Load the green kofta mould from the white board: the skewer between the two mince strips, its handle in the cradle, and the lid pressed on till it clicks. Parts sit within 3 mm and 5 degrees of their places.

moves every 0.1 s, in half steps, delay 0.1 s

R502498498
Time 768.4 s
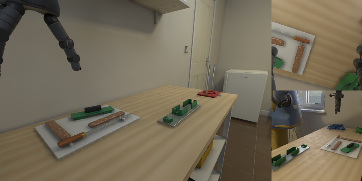C513 R446500328500600500455500411152t500408677i515590678m485590678e544387373

R502498498 B498498495
B492492482
R504496498 B485484466
B478478452
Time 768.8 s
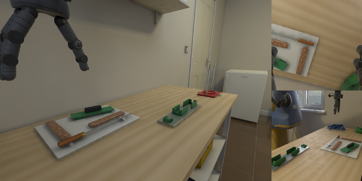C513 R456501337501600501450501414152t500408677i515590678m485590678e558387376

B473473441
B471471435
B471472436
B473474441
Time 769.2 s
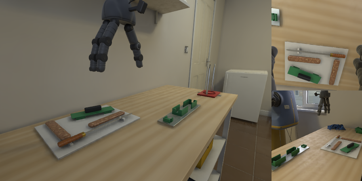C513 R500500362500600500435500424152t500408677i515590678m485590678e605387381

B478478451
B485484466
B492492483
hold
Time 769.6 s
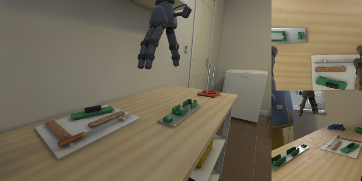C513 R524500371500600500427500432152t500408677i515590678m485590678e629388380

hold
hold
hold
hold
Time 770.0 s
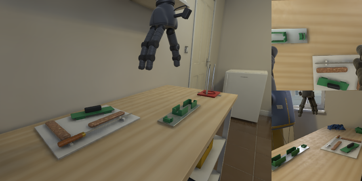C513 R524500371500600500427500432152t500408677i515590678m485590678e632387380

hold
hold
R482504496t500502500i500498500m500498500
R464512496t500511500i500489500m500489500
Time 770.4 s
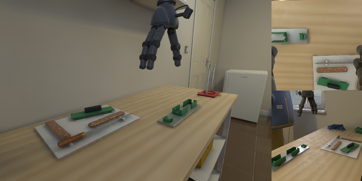C513 R523501371500600500427500432152t500409677i515590678m485590678e630388380

R446520494500498500500t500512500i500488500m500488500
R432524494t500510499i500489499m500489499
R418528495t500508499i500490499m500490499e418514497
R410532495502498502500t500506500i500489500m500489500
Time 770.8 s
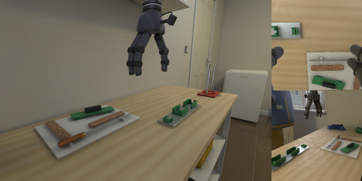C513 R508507371501600500428500431128t500423676i515574678m485574678e614390379

R406534493502496502500t500506500i500488500m500488500
R404534493500496502500t500507500i500488500m500488500
R404534495t500508500i500488500m500488500e406528487
R404536495502496502500t500508500i500488500m500488500
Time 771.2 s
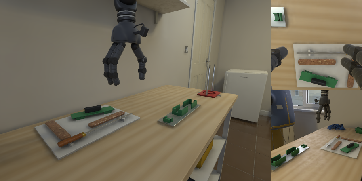C513 R488515370501600499429500429105t500432677i515559678m485559678e593395377

R404536495t500508500i500488500m500488500
R404536495502496502500t500509500i500488500m500488500
R404534495t500509500i500488500m500488500
R404534495500496504500t500510500i500488500m500488500e412538469
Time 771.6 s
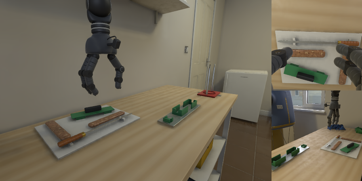C513 R469522370502600500431501427083t500441677i515546678m485546678e577400373

R402536493t500509500i500488500m500488500e410542465
R404534495502498502500t500511500i500495500m500495500
R404536495502498502500t500512500i500495500m500495500
R406538495502496502500t500512500
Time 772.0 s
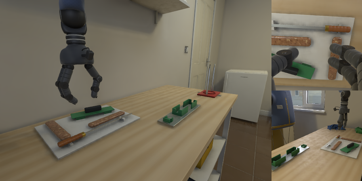C513 R448530369501600499433500426059t500454677i515535678m485535678e556409364

R410538495t500501500i500499500m500499500
R414536495502498504500t500507499i500493499m500493499
R430532497t500504500i500499500m500499500e434570466
R448528498502498502500t500505500i500501500m500501500e446566472
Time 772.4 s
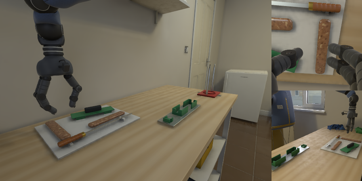C513 R428539369501600499434500425045t500462676i515530678m485530678e538421354

R468524498t500502500
R482518496
R492510498t500501500
hold
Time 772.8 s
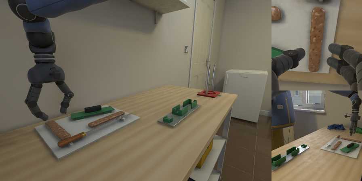C513 R422545369501600500435500424045t500465676i515532678m485532678e530431349

hold
hold
hold
R502496496
R504494496
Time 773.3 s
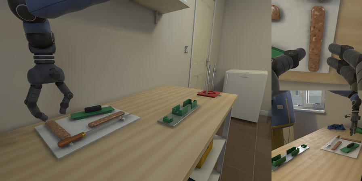C513 R422545369500600500435500424044t500466676i515533678m485533678e530431350

hold
hold
hold
R502510498
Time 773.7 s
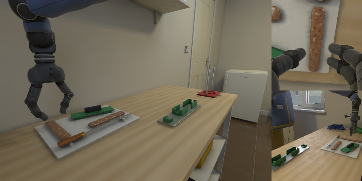C513 R422544369500600500435500424044t500466676i515533678m485533678e530431350

R502522500500502500500
R502532500500504500500
R502538502
R502542500502502500500
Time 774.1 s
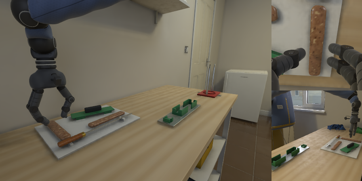C513 R422550369500600500434500425044t500466676i515533678m485533678e530434351

R502538498
R500528498e492540506
R500520498e494542508
R502514498e496528504
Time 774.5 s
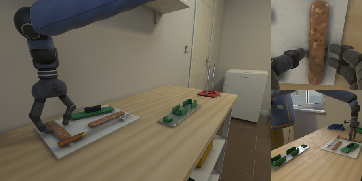C513 R422559370500600500433500426044t500466676i515533678m485533678e529442354

R502510498
R500504496500500500500
hold
hold
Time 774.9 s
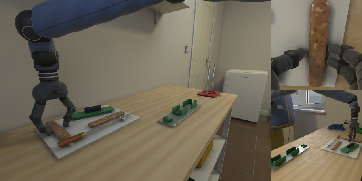C513 R422559370500600501433501426044t500466676i515533678m485533678e529442354

Rt500508500i500492500m500492500
Rt500512500i500489500m500489500
Rt500508500i500493500m500493500
Rt500503499i500498499m500498499
Rt500506497i500496498m500496498
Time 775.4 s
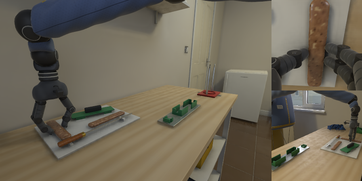C513 R422559370500600501433501426032t500472677i515526678m485526678e529442353

Rt500509497i500494498m500494498
R502498496m500495499
R502486496t500509498m500495499
R500466496i500494499m500494499
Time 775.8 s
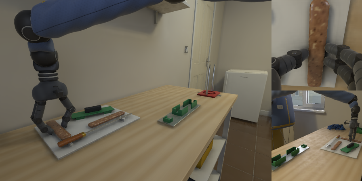C513 R422559370500600501433501426030t500473676i515526677m485526677e529442353

R500442496i500493498m500493498
R512430500500498500500
R532426508500492500500
R558442522500484500500e548446532
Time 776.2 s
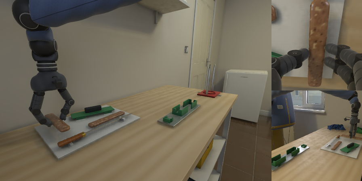C513 R424547370500600501434500425030t500473676i515526677m485525678e534433355

R582470533500476500500
R596490539498474500500
R598496539498472498500
R598496539500470498500e578470551
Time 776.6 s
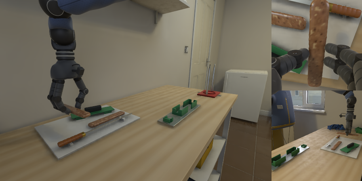C513 R442542378499600500448500414030t500473676i515525677m485525677e552423369

R596496537500468498500e576470545
R598494537500466498500e578478545
R598496537500466500500e584500555
R596496537498466500500e584504553
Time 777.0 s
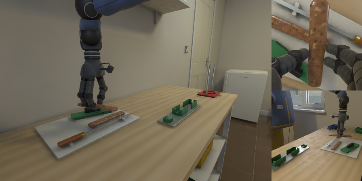C513 R461541385500600501468501405030t500473676i515525677m485525677e566417377

R596496539498464498500e580496541
R594496537500464498500e580508543
R594496537500464498500e584512543
R594496537500464498500e580498531
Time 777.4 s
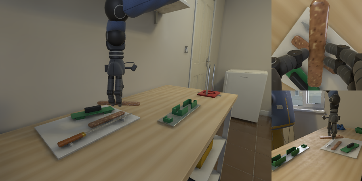C513 R485541395499600500498500400030t500473676i515525677m485525677e592417390

R594496537500464498500e584506531
R594496535500466498500e588518533
R594496539500466500500
R596494539500464500500
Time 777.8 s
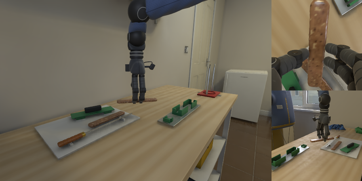C513 R506541404499600500525500403030t500473676i515525677m485525677e612418396

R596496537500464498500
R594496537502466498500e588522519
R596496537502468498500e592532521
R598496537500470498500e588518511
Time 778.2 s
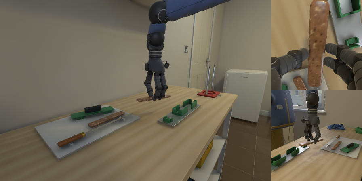C513 R527541412499600500550501414030t500473676i515525677m485525677e634420400

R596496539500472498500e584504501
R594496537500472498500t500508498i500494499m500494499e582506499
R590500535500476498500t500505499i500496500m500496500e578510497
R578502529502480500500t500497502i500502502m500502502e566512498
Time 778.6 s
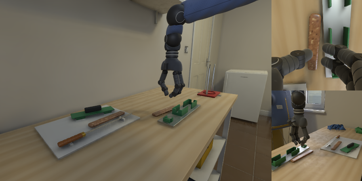C513 R548541421500600500568500427014t500482674i515519676m485519676e653421399

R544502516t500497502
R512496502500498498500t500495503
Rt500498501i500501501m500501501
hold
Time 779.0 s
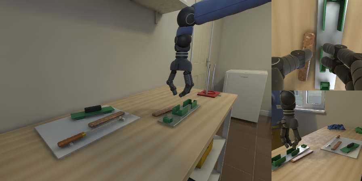C513 R557542424500600500573500431020t500479676i515521678m485521678e658422399

R500498498
R498498498t500493500i500505500m500505500
R486502494500502500500t500488500i500511500m500511500
R472508492500504500500
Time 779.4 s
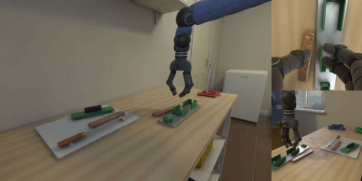C513 R556542425500600500572500431026t500475676i515524678m485524678e656422399

R460514492500504500500
R452518492500506500500
R446522490500510500500
R444524490502510502500
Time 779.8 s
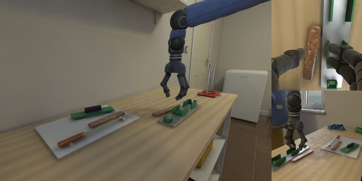C513 R548545424500600499570499429043t500467676i515532678m485532678e649423400

R450530492502510502500e458544518
R462534492500508500500e466548518
R482538494500506500500
R494534496
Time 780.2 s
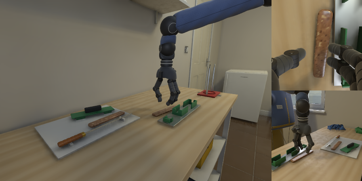C513 R537554422501600500564499423043t500467676i515532678m485532678e638431404

R500524496
R500514498
R496506502
R490502508
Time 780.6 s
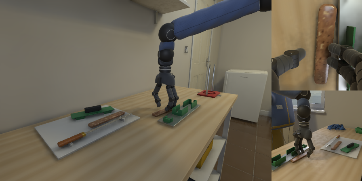C513 R537558422501600500564500423044t500467676i515533678m485533678e637433405

R486502514
R484502516i500498500m500498500
R484502516
R484502516
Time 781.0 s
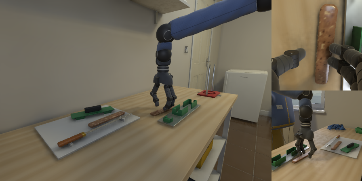C513 R535559425501600499564499423045t500467676i515534678m485534678e634434405

R488502514i500497499m500497499
R492500508
R496490504i500496500m500497499
R500476496
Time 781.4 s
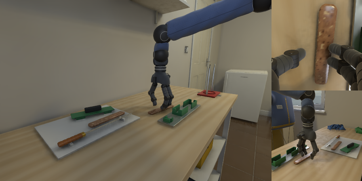C513 R532559428501600499564499423044t500467676i515533678m485533678e631434405

R508460486i500499500m500500501
R514454480i500501500e522478494
R516464480i500502500
R512478482
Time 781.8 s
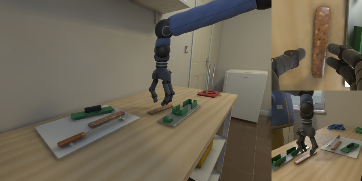C513 R533552426500600500564500423042t500467676i515530678m485532678e635430404

hold
R500496496
hold
hold
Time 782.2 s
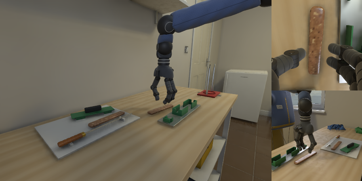C513 R535550424500600500564500423043t500467676i515532678m485532678e637429403

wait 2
R498496496
hold
R498496496
hold
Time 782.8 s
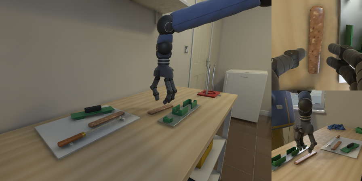C513 R535550424500600500564500423043t500467676i515532678m485532678e636429403

hold
R500506498
R500514500
R498524502
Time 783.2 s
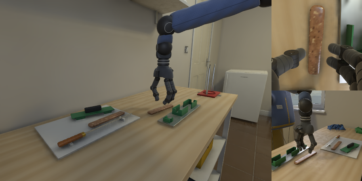C513 R535551424500600500564500423043t500467676i515532678m485532678e636429403

R498528502500502500500
R500530500
R500526498
R500520498
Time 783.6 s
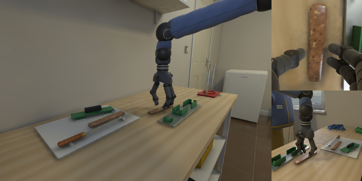C513 R534558425501600500563499422043t500467676i515532678m485532678e634434405

R500514498
R500510498
R500508496
hold
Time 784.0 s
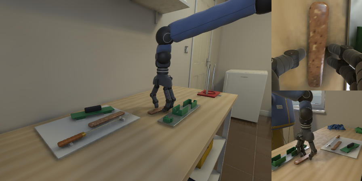C513 R534561425500600500563499422043t500467676i515532678m485532678e634435405

Rm500501500
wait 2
R500502498t500508500i500492500m500492500
Rt500511500i500489500m500489500
Rt500502500i500499500m500498500
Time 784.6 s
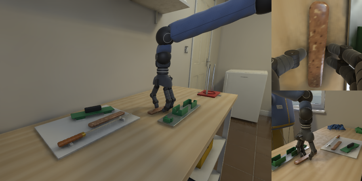C513 R534561425500600500563500422037t500470676i515529678m485529678e634436405

Rt500504499i500498499m500497499
Rt500508497i500496498m500495498
Ri500494498m500494498
R500494496t500509497i500494498m500493498e498494498
R500482496t500508498i500494499
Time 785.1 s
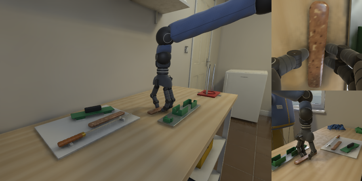C513 R534562425500600500563500422031t500473676i515526677m485526677e634436405

R500462496
R502440496
R514428498500496500500
R536422498500492500500
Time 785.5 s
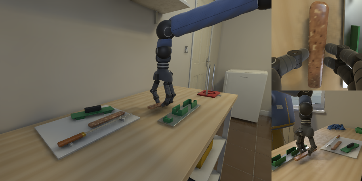C513 R535553425500600500563500423030t500473676i515525677m485525677e635431404

R562442500500488500500e562476490
R584478501500484500500
R588504499500484500500
R576510499500488498500
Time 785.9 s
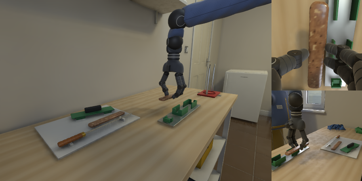C513 R550544425499600500571501430030t500473676i515525677m485525677e650427402

R556506498500492498500
R538504498
R522502496
R508498498
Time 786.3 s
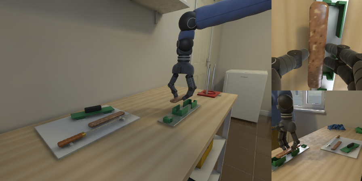C513 R561546425500600500574500433030t500473676i515525677m485525677e662430401

R502496498
hold
hold
R506498492
R512500486e514500498
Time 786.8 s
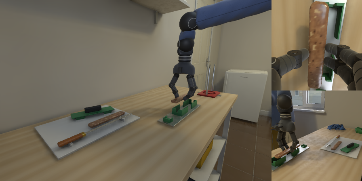C513 R562546425500600500574500433030t500473676i515525677m485525677e664430401

R518502482
R520504480
R516516484
R510528488
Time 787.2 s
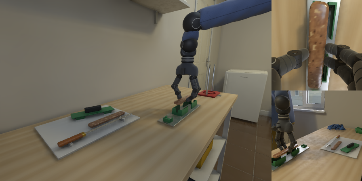C513 R565548422500600500574500433030t500473676i515525677m485525677e667431400

R504532492
R502532496
R500528498
R500522498
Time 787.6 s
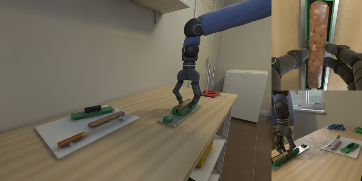C513 R566556421500600500574500433030t500473676i515525677m485525677e667435402

R500516496
R500510496
R500502498
hold
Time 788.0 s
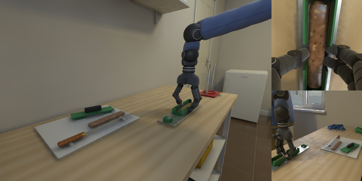C513 R566559421500600500574500433030t500473676i515525677m485525677e667436402

hold
Rt500504499i500497499m500497499
R500498498t500499500i500499500m500499500
R500496498t500498500i500502500m500502500
Rt500497500i500503500m500503500
R500494498t500497500i500504500m500504500e498498500
R500492498e500494498
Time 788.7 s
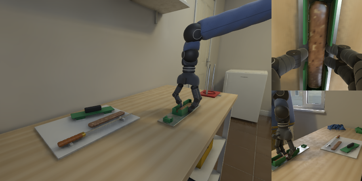C513 R566559421500600500574500433034t500471676i515527677m485527678e667436402

R500482496t500498500i500503500m500502500
R500468496t500503501i500497501m500497501
R498450496
R494436494t500504500i500496500m500496500
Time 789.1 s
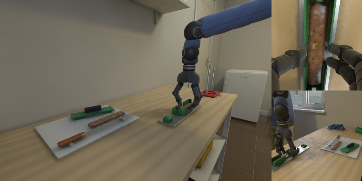C513 R566556421500600500574500433038t500469676i515530678m485530678e667434401

R474432482t500503499
R450438466t500506499i500496499m500495499e458464496
R426460455t500502500i500499500m500498500e432466500
R414486445t500504499i500496499m500496499e416480507
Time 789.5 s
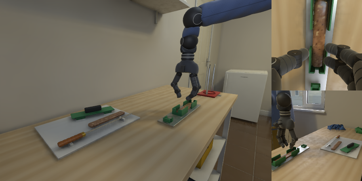C513 R561542418500600500574501433029t500474676i515526678m485525678e664427400

R408498443t500498500i500501500m500501500e412488507
R410498443e414492505
R408496441t500497501e412496503
R408496441500502502500e410494499
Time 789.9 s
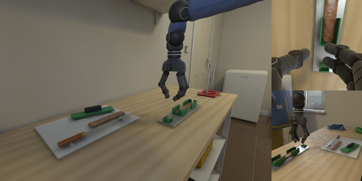C513 R541541406501600500574500433027t500475676i515524677m485524678e644423400

R408496443e410496495
R410498443e408500493
R408498443e408500489
R408498443e408502487
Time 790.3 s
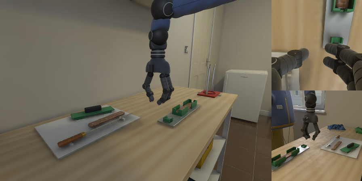C513 R518541393500600501574500432029t500473677i515525678m485525678e618420398

R410496441e408504483
R410496441e410506481
R410498441500500500500e408508477
R408496443e406508473
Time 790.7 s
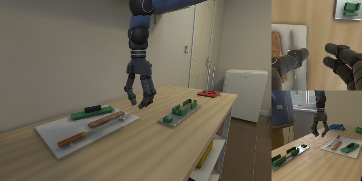C513 R497541380500600500574500432029t500473677i515525678m485525678e597420393

R408496443e408508469
R408498443e412510467
R408498443e412512463
R408500443500502502500e412514459
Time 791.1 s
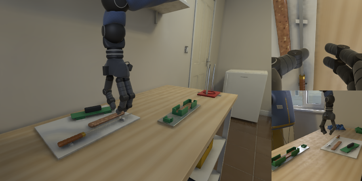C513 R479541370501600500573500432029t500473677i515525678m485525678e581420387

R412502443e414516457
R418506447e420518457
R428510455
R446516464
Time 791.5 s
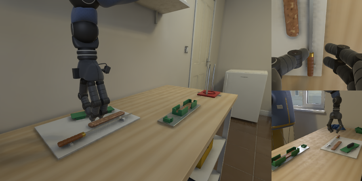C513 R458542357501600500573500432029t500473677i515525678m485525678e559424375

R466518476
R482516486
R494508494
hold
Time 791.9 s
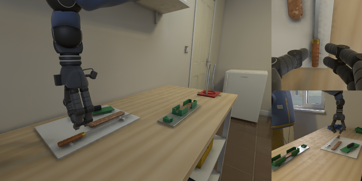C513 R451546353500600500573500431029t500473677i515525678m485525678e554427373

hold
R498508496500498500500
R498520496
R498530496500498500500
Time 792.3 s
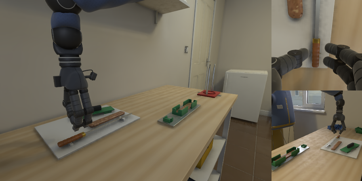C513 R451547353500600500573500432029t500473677i515525678m485525678e553427373

R498534498500498500500
R498532498
R498530496
R500522496
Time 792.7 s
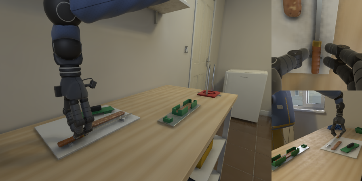C513 R450555353500600500574500433029t500473677i515525678m485525678e552432373

R500514498
hold
R500500498
hold
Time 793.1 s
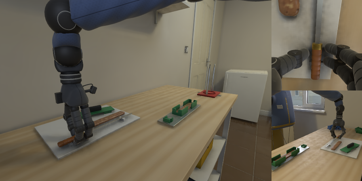C513 R450559353500600500574500433029t500473677i515525678m485525678e551435374

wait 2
Rt500504500i500497500m500497500
R500500498t500505500i500496500m500496500
Rt500505500
Rt500505500i500496500m500496500
Rt500505500i500496500m500496500
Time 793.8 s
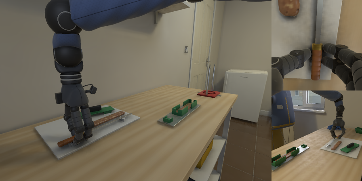C513 R450559353500600500574500433021t500478677i515522678m485521678e551435374

R500496496t500502500m500496500
R500486496i500501500m500499500
R502472498t500508497i500496499m500495498
R502454498t500516493i500490496m500490496e506474494
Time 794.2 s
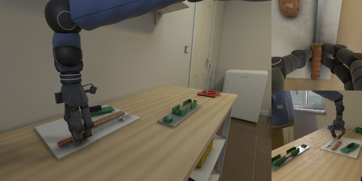C513 R450558353500600500574500433018t500480677i515520678m485520678e552433374

R508442500t500520491i500485494m500486494e512466494
R528440510t500518492e530466508
R554448524m500486495e552468526
R574468535i500486495
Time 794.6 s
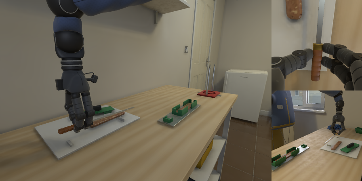C513 R454546355500600500574500433014t500482676i515519677m485519677e560424376

R586488539
R592498541
R592498541e582494543
R590496539e582494539
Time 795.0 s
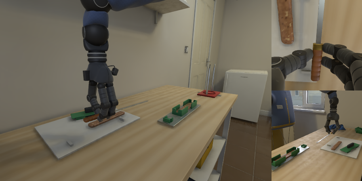C513 R471544363499600500574501433014t500482676i515519677m485519677e573423384

R592496539e584498537
R592498541e586500535
R592498543e586500531
R592496541e588502529
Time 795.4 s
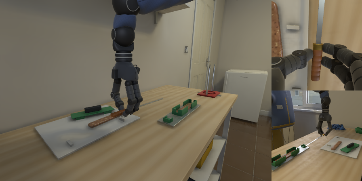C513 R494544373499600500574500433014t500482676i515519677m485519677e598421394

R592498541e590504525
R592498543e590506523
R590496541e590506519
R592496539e592508517
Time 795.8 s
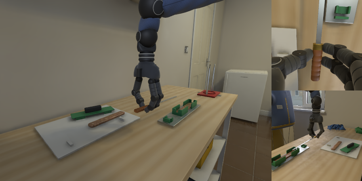C513 R514544383499600500574500433014t500482676i515519677m485519677e619421399

R592500541e592512513
R586502539e588516511
R582506535e582516507
R566510530e564516506
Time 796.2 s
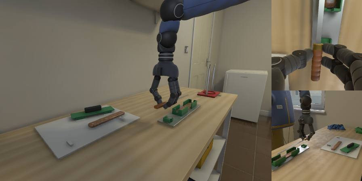C513 R532544391500600500574500433014t500482676i515519677m485519677e635423401

R550514522e548518506
R532518514e528518506
R516516506e512516506
R504508500e504508504
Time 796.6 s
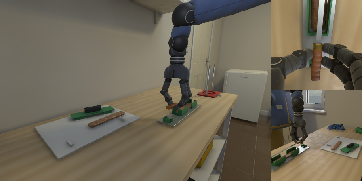C513 R544548397500600499574500433014t500482676i515519677m485519677e647426402

R500500498
hold
hold
R498504498
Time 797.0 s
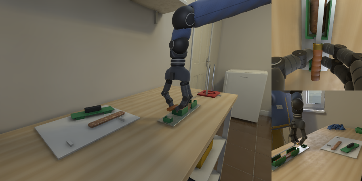C513 R545550397500600500574500433014t500482676i515519677m485519677e647427402

R496514500
R496522500500498500500
R500526498
R502528498502498502500
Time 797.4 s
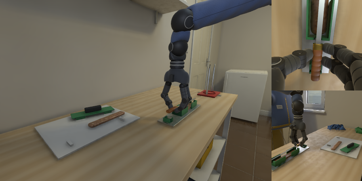C513 R544554397500600499575499434014t500482676i515519677m485519678e645430403

R500524498
R500516496500500500500
R500510498
R500504498
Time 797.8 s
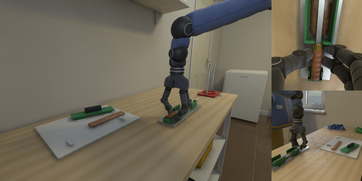C513 R544559397500600500575500434014t500482676i515519677m485519678e645432404

hold
hold
Rt500509497i500493498m500492498
R500498498t500501500i500499500m500499500
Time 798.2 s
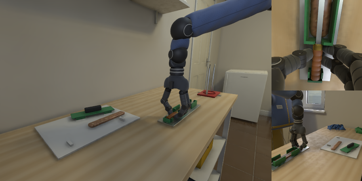C513 R544559398500600500575500434014t500482676i515519677m485519678e645432404

R500496498t500499500i500501500m500501500
R500496498t500498500i500503500m500503500
R500494498t500497500i500504500m500504500
R500492496t500494500i500505500m500505500
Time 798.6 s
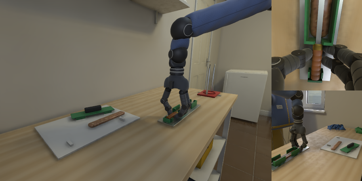C513 R544559398500600500575500434019t500480676i515521677m485521678e645432404

R500484496t500494500m500503500e504494498
R500472498t500495500m500503500e506488496
R498456498t500491500i500507501m500508500e508482494
R496444496e504474490
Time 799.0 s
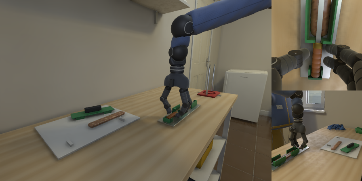C513 R544555398500600500575500434031t500473677i515526677m485526678e646429403

R482434494
R460434494
R430454493
R410480491
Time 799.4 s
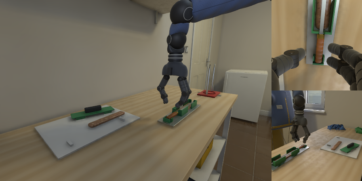C513 R540543397499600500575500434043t500466677i515532678m485532678e643423401

R400496491500502500500e400494493
R400498489
R402496489
R402496489
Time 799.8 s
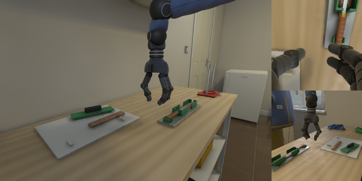C513 R519541396500600500574499433044t500466677i515532678m485533678e623421399

R400496489502502500500
R400498489e404506479
R400498489500502502500e408508477
R404500491e410512475
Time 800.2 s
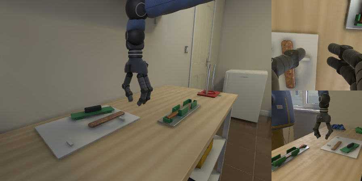C513 R494541394501600500574499432044t500466677i515532678m485533678e596422393

R408504491
R414506491502502502500
R430512493
R448516494
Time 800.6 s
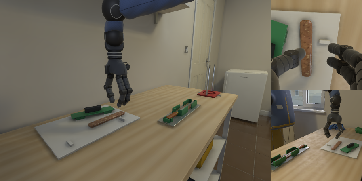C513 R474543393501600499573499431044t500466677i515532678m485533678e578425387

R466518496
R482516496
R496508498
R500500496
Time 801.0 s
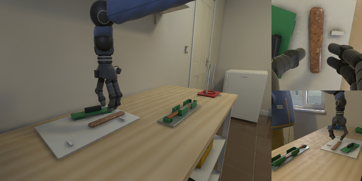C513 R468547392500600500573499431044t500466677i515532678m485533678e573428386

hold
hold
R500506496500498500500
R500518498
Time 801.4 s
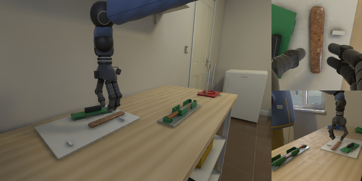C513 R468547392500600500573500431044t500466677i515532678m485533678e573428386

R500528498500496500500
R500532496
R500532496502496500500
R500530498
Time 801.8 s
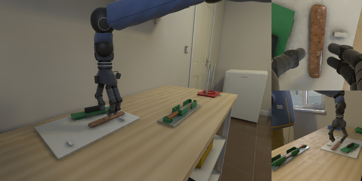C513 R468553392500600499574499433044t500466677i515532678m485533678e572431387

R500522496
R500516496e494512500
R500512498
R500508498
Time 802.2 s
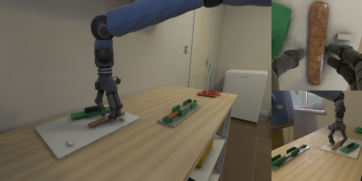C513 R468559392500600500575500434044t500466677i515532678m485533678e571434387

hold
Ri500501500
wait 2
Rt500508500i500492500m500491500
Rt500512500i500488500m500488500
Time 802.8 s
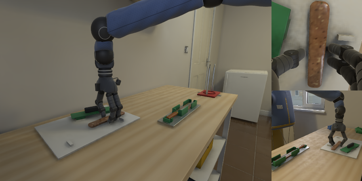C513 R468559392500600500575500434044t500466676i515532678m485533678e571435387

Rt500501500i500499500m500499500
Rt500504499i500497499m500498499
Rt500508497i500495498m500495498
Rt500509497i500494498m500494498
R502496496t500509497i500493498m500493498
R500486496
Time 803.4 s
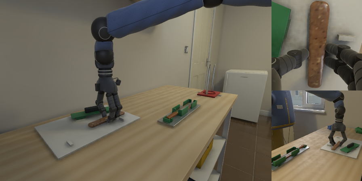C513 R468559392500600500575500434031t500473676i515526677m485526677e571435387

R500466496t500508498
R500446496
R508432500
R524426506
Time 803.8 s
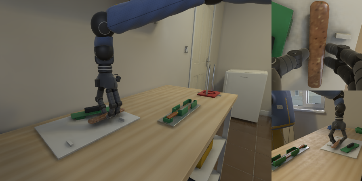C513 R468552392500600500575500434030t500473676i515526677m485526677e573429387

R548438516e546466510
R574466525e568476524
R590490531e580492533
R594496533e584498533
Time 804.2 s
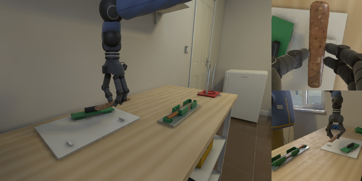C513 R481542397500600501575501434030t500474676i515526677m485526677e589423391

R594498531e584500529
R594496531500502498500e584500525
R594496531e584502523
R594496531e584504521
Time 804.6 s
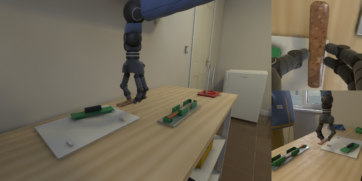C513 R501542404500600501575501434030t500474676i515526677m485526677e609422397

R594496533e586504517
R594496533e586504513
R594498531e586506511
R592496531e586508509
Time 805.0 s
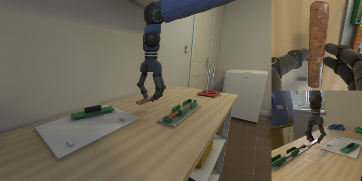C513 R520542411500600500575500433030t500474676i515526677m485526677e624422400

R594496531500502500500e586510507
R594498531e586512503
R592500531e582514501
R588502529500500498500
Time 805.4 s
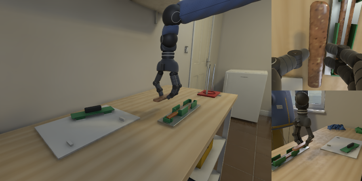C513 R541542418499600500574501433030t500474676i515526677m485526677e644423401

R574504525
R560510520
R544510514
R526512506
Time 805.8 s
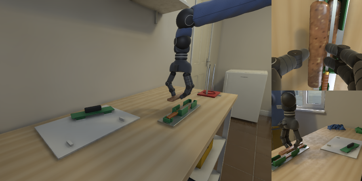C513 R557544424500600500574500433030t500474676i515526677m485526677e660427400

R512508502
R504502500
hold
hold
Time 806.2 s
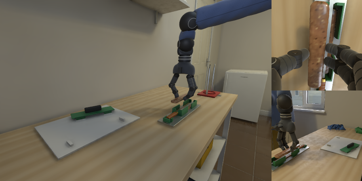C513 R561546426500600500574500433030t500474676i515526677m485526677e663429401

hold
R506498492
R512500486e512502498
R518502480e518504498
R520506478e520510500
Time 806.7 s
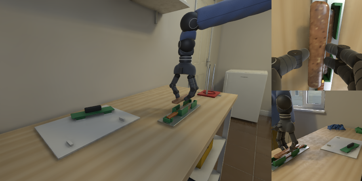C513 R563547424500600500574500433030t500474676i515526677m485526677e665429400

R516516482e514514502
R510526488
R502526494
R500522498
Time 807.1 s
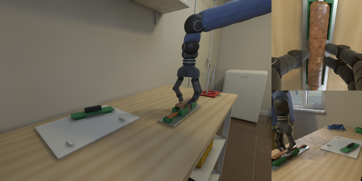C513 R566552421500600500574500433030t500474676i515526677m485526677e667431401

R500514498
R500510496
hold
R500498498
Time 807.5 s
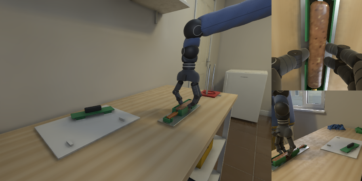C513 R566555421500600500574500433030t500474676i515526677m485526677e667433401

hold
hold
R500496498t500506498i500495499m500495499
Rt500502500i500498500m500498500
R500494498t500499500i500501500m500501500
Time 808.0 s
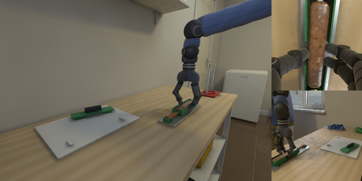C513 R566555421500600500574500433030t500473676i515526677m485526678e667433401

Rt500498500i500502500m500502500
R500494498t500497500i500503500m500503500
R500490496t500497500i500504500m500504500
R500482496t500497500i500503500m500503500
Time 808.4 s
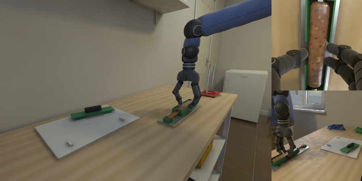C513 R566555421500600500574500433036t500470676i515529678m485529678e667433401

R500472496t500504500i500496500m500496500
R496456496i500496500m500496500
R488444496500502500500i500496500m500496500e492472492
R460446492500504500500t500501500i500499500m500499500e464468496
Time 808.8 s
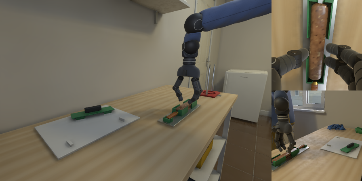C513 R565548421500600500574500433031t500473676i515527678m485527678e668431400

R430458489500504498500t500504499i500497500m500497500
R408476487500504498500t500501500i500499500m500499500
R398490487500506500500t500504499i500497499m500497499
R398498487500508500500t500499500i500499500m500499500e402496507
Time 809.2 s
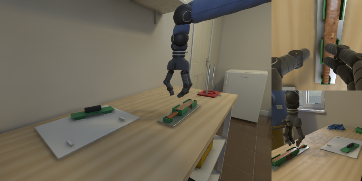C513 R549541419501600500572500430027t500475676i515525678m485525678e655424400

R398496485500508502500t500498501e402494501
R398496485500508502500t500498501
R398496485502508502500
R396496485502508502500
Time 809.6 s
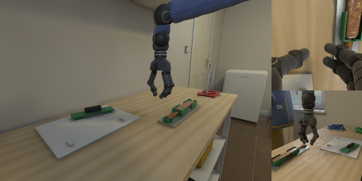C513 R527541417501600500567499426027t500474677i515524678m485524678e632422400

R398496485500508500500
R398496487500508502500e400508487
R398498487502508502500e402506481
R398494485502508502500
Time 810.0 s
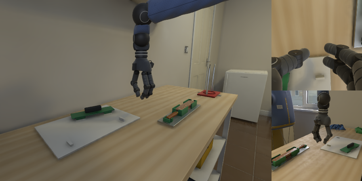C513 R504541415501600499562499422027t500474677i515524678m485524678e610423398

R396496485500508502500
R398496487500508502500
R400498487502506500500
R398496485502506500500
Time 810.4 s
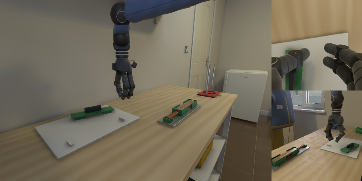C513 R481541412500600499558499418027t500474677i515524678m485524678e588425392

R396496485502506502500
R402500485502506502500e400524451
R408502487502506502500
R422502489502504502500
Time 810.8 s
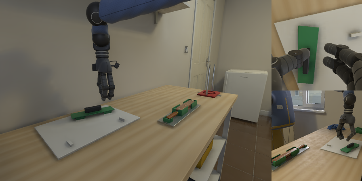C513 R459541410501600499554499416027t500474677i515524678m485524678e566429382

R438504490502504502500
R460506494
R478510496
R490504496
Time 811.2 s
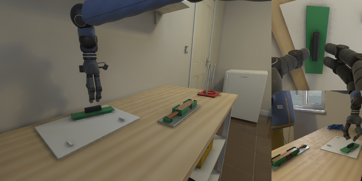C513 R447543409500600499552499414027t500474677i515524678m485524678e551434374

hold
hold
hold
R500508498
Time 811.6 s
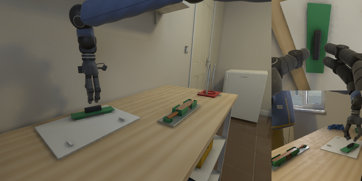C513 R446543408500600500552500415027t500474677i515524678m485524678e550435373

R502518498
R502528498
R502534498
R502534496
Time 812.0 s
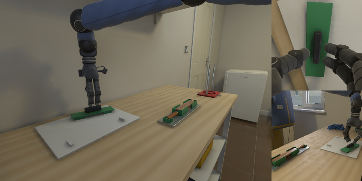C513 R446548408500600500552500415027t500474677i515524678m485524678e550438374

R502528496
R502520498
R500514498
R500506498
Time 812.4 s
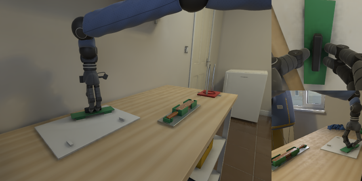C513 R446554408500600500552500415027t500474677i515524678m485524678e550442375

hold
hold
hold
R500498496t500505500i500496500m500496500
R500500496
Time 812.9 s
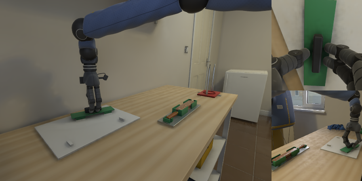C513 R446555409500600500552500415027t500475677i515524678m485524678e550442375

Rt500505500i500496500m500496500
Rt500505500i500496500m500496500
Rt500505500i500496500m500496500
R502496498t500502500i500496500m500496500
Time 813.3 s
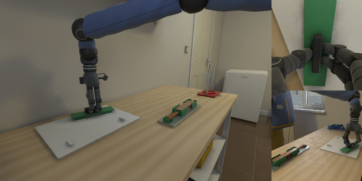C513 R446555408500600500552500415016t500480677i515519678m485519678e550442376

R502486498t500505498i500497499m500497499
R500474498t500514494i500491496m500491496
R502454496t500522489i500485493m500485493
R508440496t500523489i500483493m500483493
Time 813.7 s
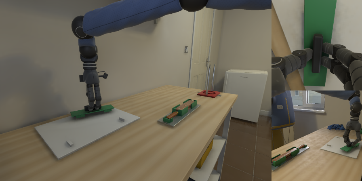C513 R446552409500600500552500415013t500482676i515518677m485518678e550441375

R530432502500498500500t500523489m500483493
R554436506500496500500
R580458511500494498500e568460534
R594480513500492498500i500483493e580470541
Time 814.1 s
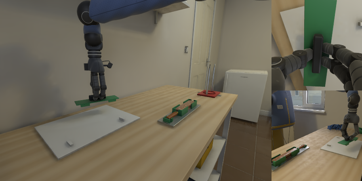C513 R455539410499600500554501416012t500483676i515518677m485517677e558432378

R600494513498492498500e590484547
R602496513498492500500e590486545
R600496515500492500500
R600496513500492498500
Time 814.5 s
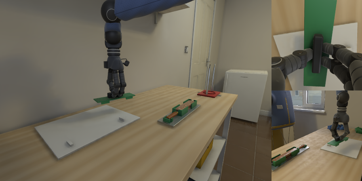C513 R479538414499600501559501420012t500483676i515517677m485517677e585424390

R600496513498492498500
R600496513498492498500
R602496515500492498500
R600496513500492498500e588494519
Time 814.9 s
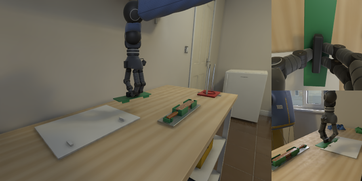C513 R499538417499600500564501423012t500483676i515517677m485517677e601423396

R600498513498492498500e588496515
R600496513498492498500e590498513
R602496513500492498500e592502511
R602494515500492500500e592504509
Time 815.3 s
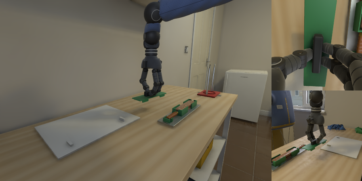C513 R524538421500600500569501428012t500483676i515517677m485517677e628421400

R600498513500492500500e590506505
R598498513500494498500
R594500513500494498500
R586502513500494498500
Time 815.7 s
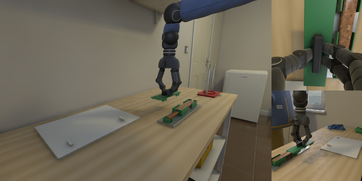C513 R546539424499600500573501431012t500483676i515517677m485517677e649422400

R576506509
R558508506500498498500
R538510504
R520510502e514510502
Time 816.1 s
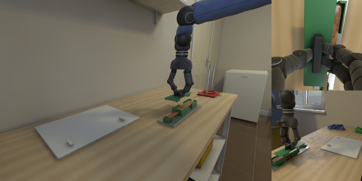C513 R558541426500600500574500433012t500483676i515517677m485517677e659425400

R508504498e504506502
R502498496e502500500
hold
hold
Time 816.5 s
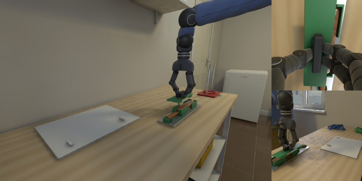C513 R560542426500600500574500433012t500483676i515517677m485517677e662425400

R506498494
R512500488
R518502482
R520502480498498500500
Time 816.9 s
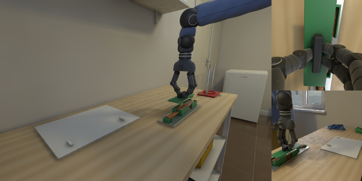C513 R562543425500600500574500433012t500483676i515517677m485517677e663426399

R520508480
R516514484
R510518490
R502518494
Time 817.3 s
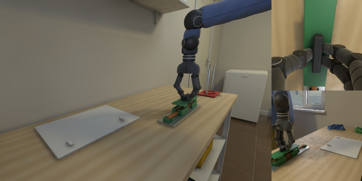C513 R566546421500600499575499434012t500483676i515517677m485517677e667428399

R500516496
R500510498
R500508498e494502502
R500506498
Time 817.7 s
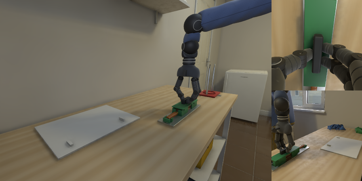C513 R566550421500600499575499434012t500483676i515518677m485517677e667430400

R500508498
R502512498
R502514498t500521490i500482493m500482493
R502516498
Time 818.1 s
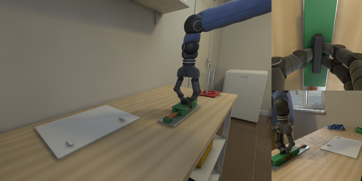C513 R566550421500600500575500434012t500483676i515518677m485517677e667430400

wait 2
R502508498
R502500498
R502496498
R502490498
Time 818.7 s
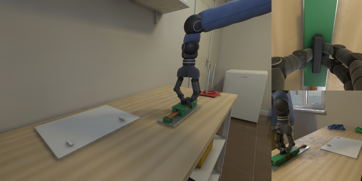C513 R566550421500600499575499434012t500483676i515517677m485517677e667430400

Rt500522490i500483494m500483494
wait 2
R500494500t500512495i500492497m500491497
Rt500501500i500500499m500500499
Rt500499500i500502500m500502500
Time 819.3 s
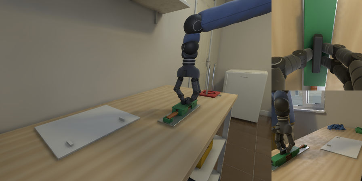C513 R566550421500600499575499434014t500482676i515518678m485518678e667430400

R500494498t500498500i500502500m500502500
R500492498t500497499i500503500m500503500
R500490498t500492500i500506500m500506500
R500484498
R500476496t500496500
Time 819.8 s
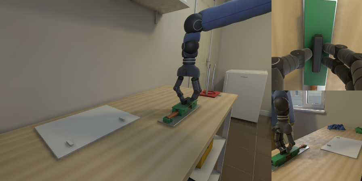C513 R566549421500600499575499433025t500476676i515523678m485523678e667429400

R500462496t500490500i500510500m500510500
R500448498t500490500i500510500m500510500
R500432498e504472488
R500424496m500504500e504466486
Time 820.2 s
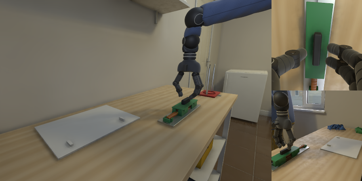C513 R566542421500600499575499433043t500467677i515532678m485532678e669427399

R500426496502500500500e504470486
R500436498
R500452498
R498466498
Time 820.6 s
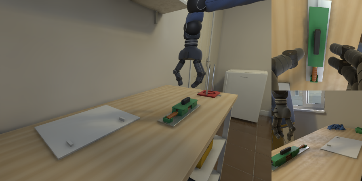C513 R566527421500600500575500433049t500463677i515535678m485535678e670420395

R500482496
hold
hold
hold
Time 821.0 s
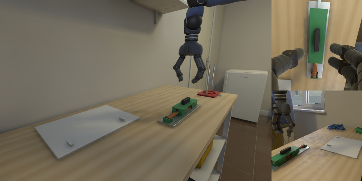C513 R566522421500600500575500433049t500463677i515535678m485535678e670418394

hold
hold
hold
hold
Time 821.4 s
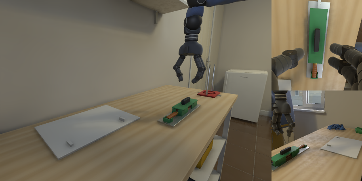C513 R566522421500600500575500433049t500463677i515535678m485535678e670418394

hold
hold
hold
hold
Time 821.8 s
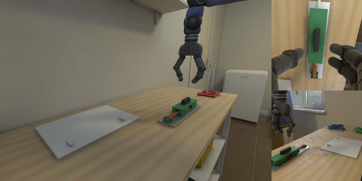C513 R566522421500600500575500433049t500463677i515535678m485535678e670418394

done
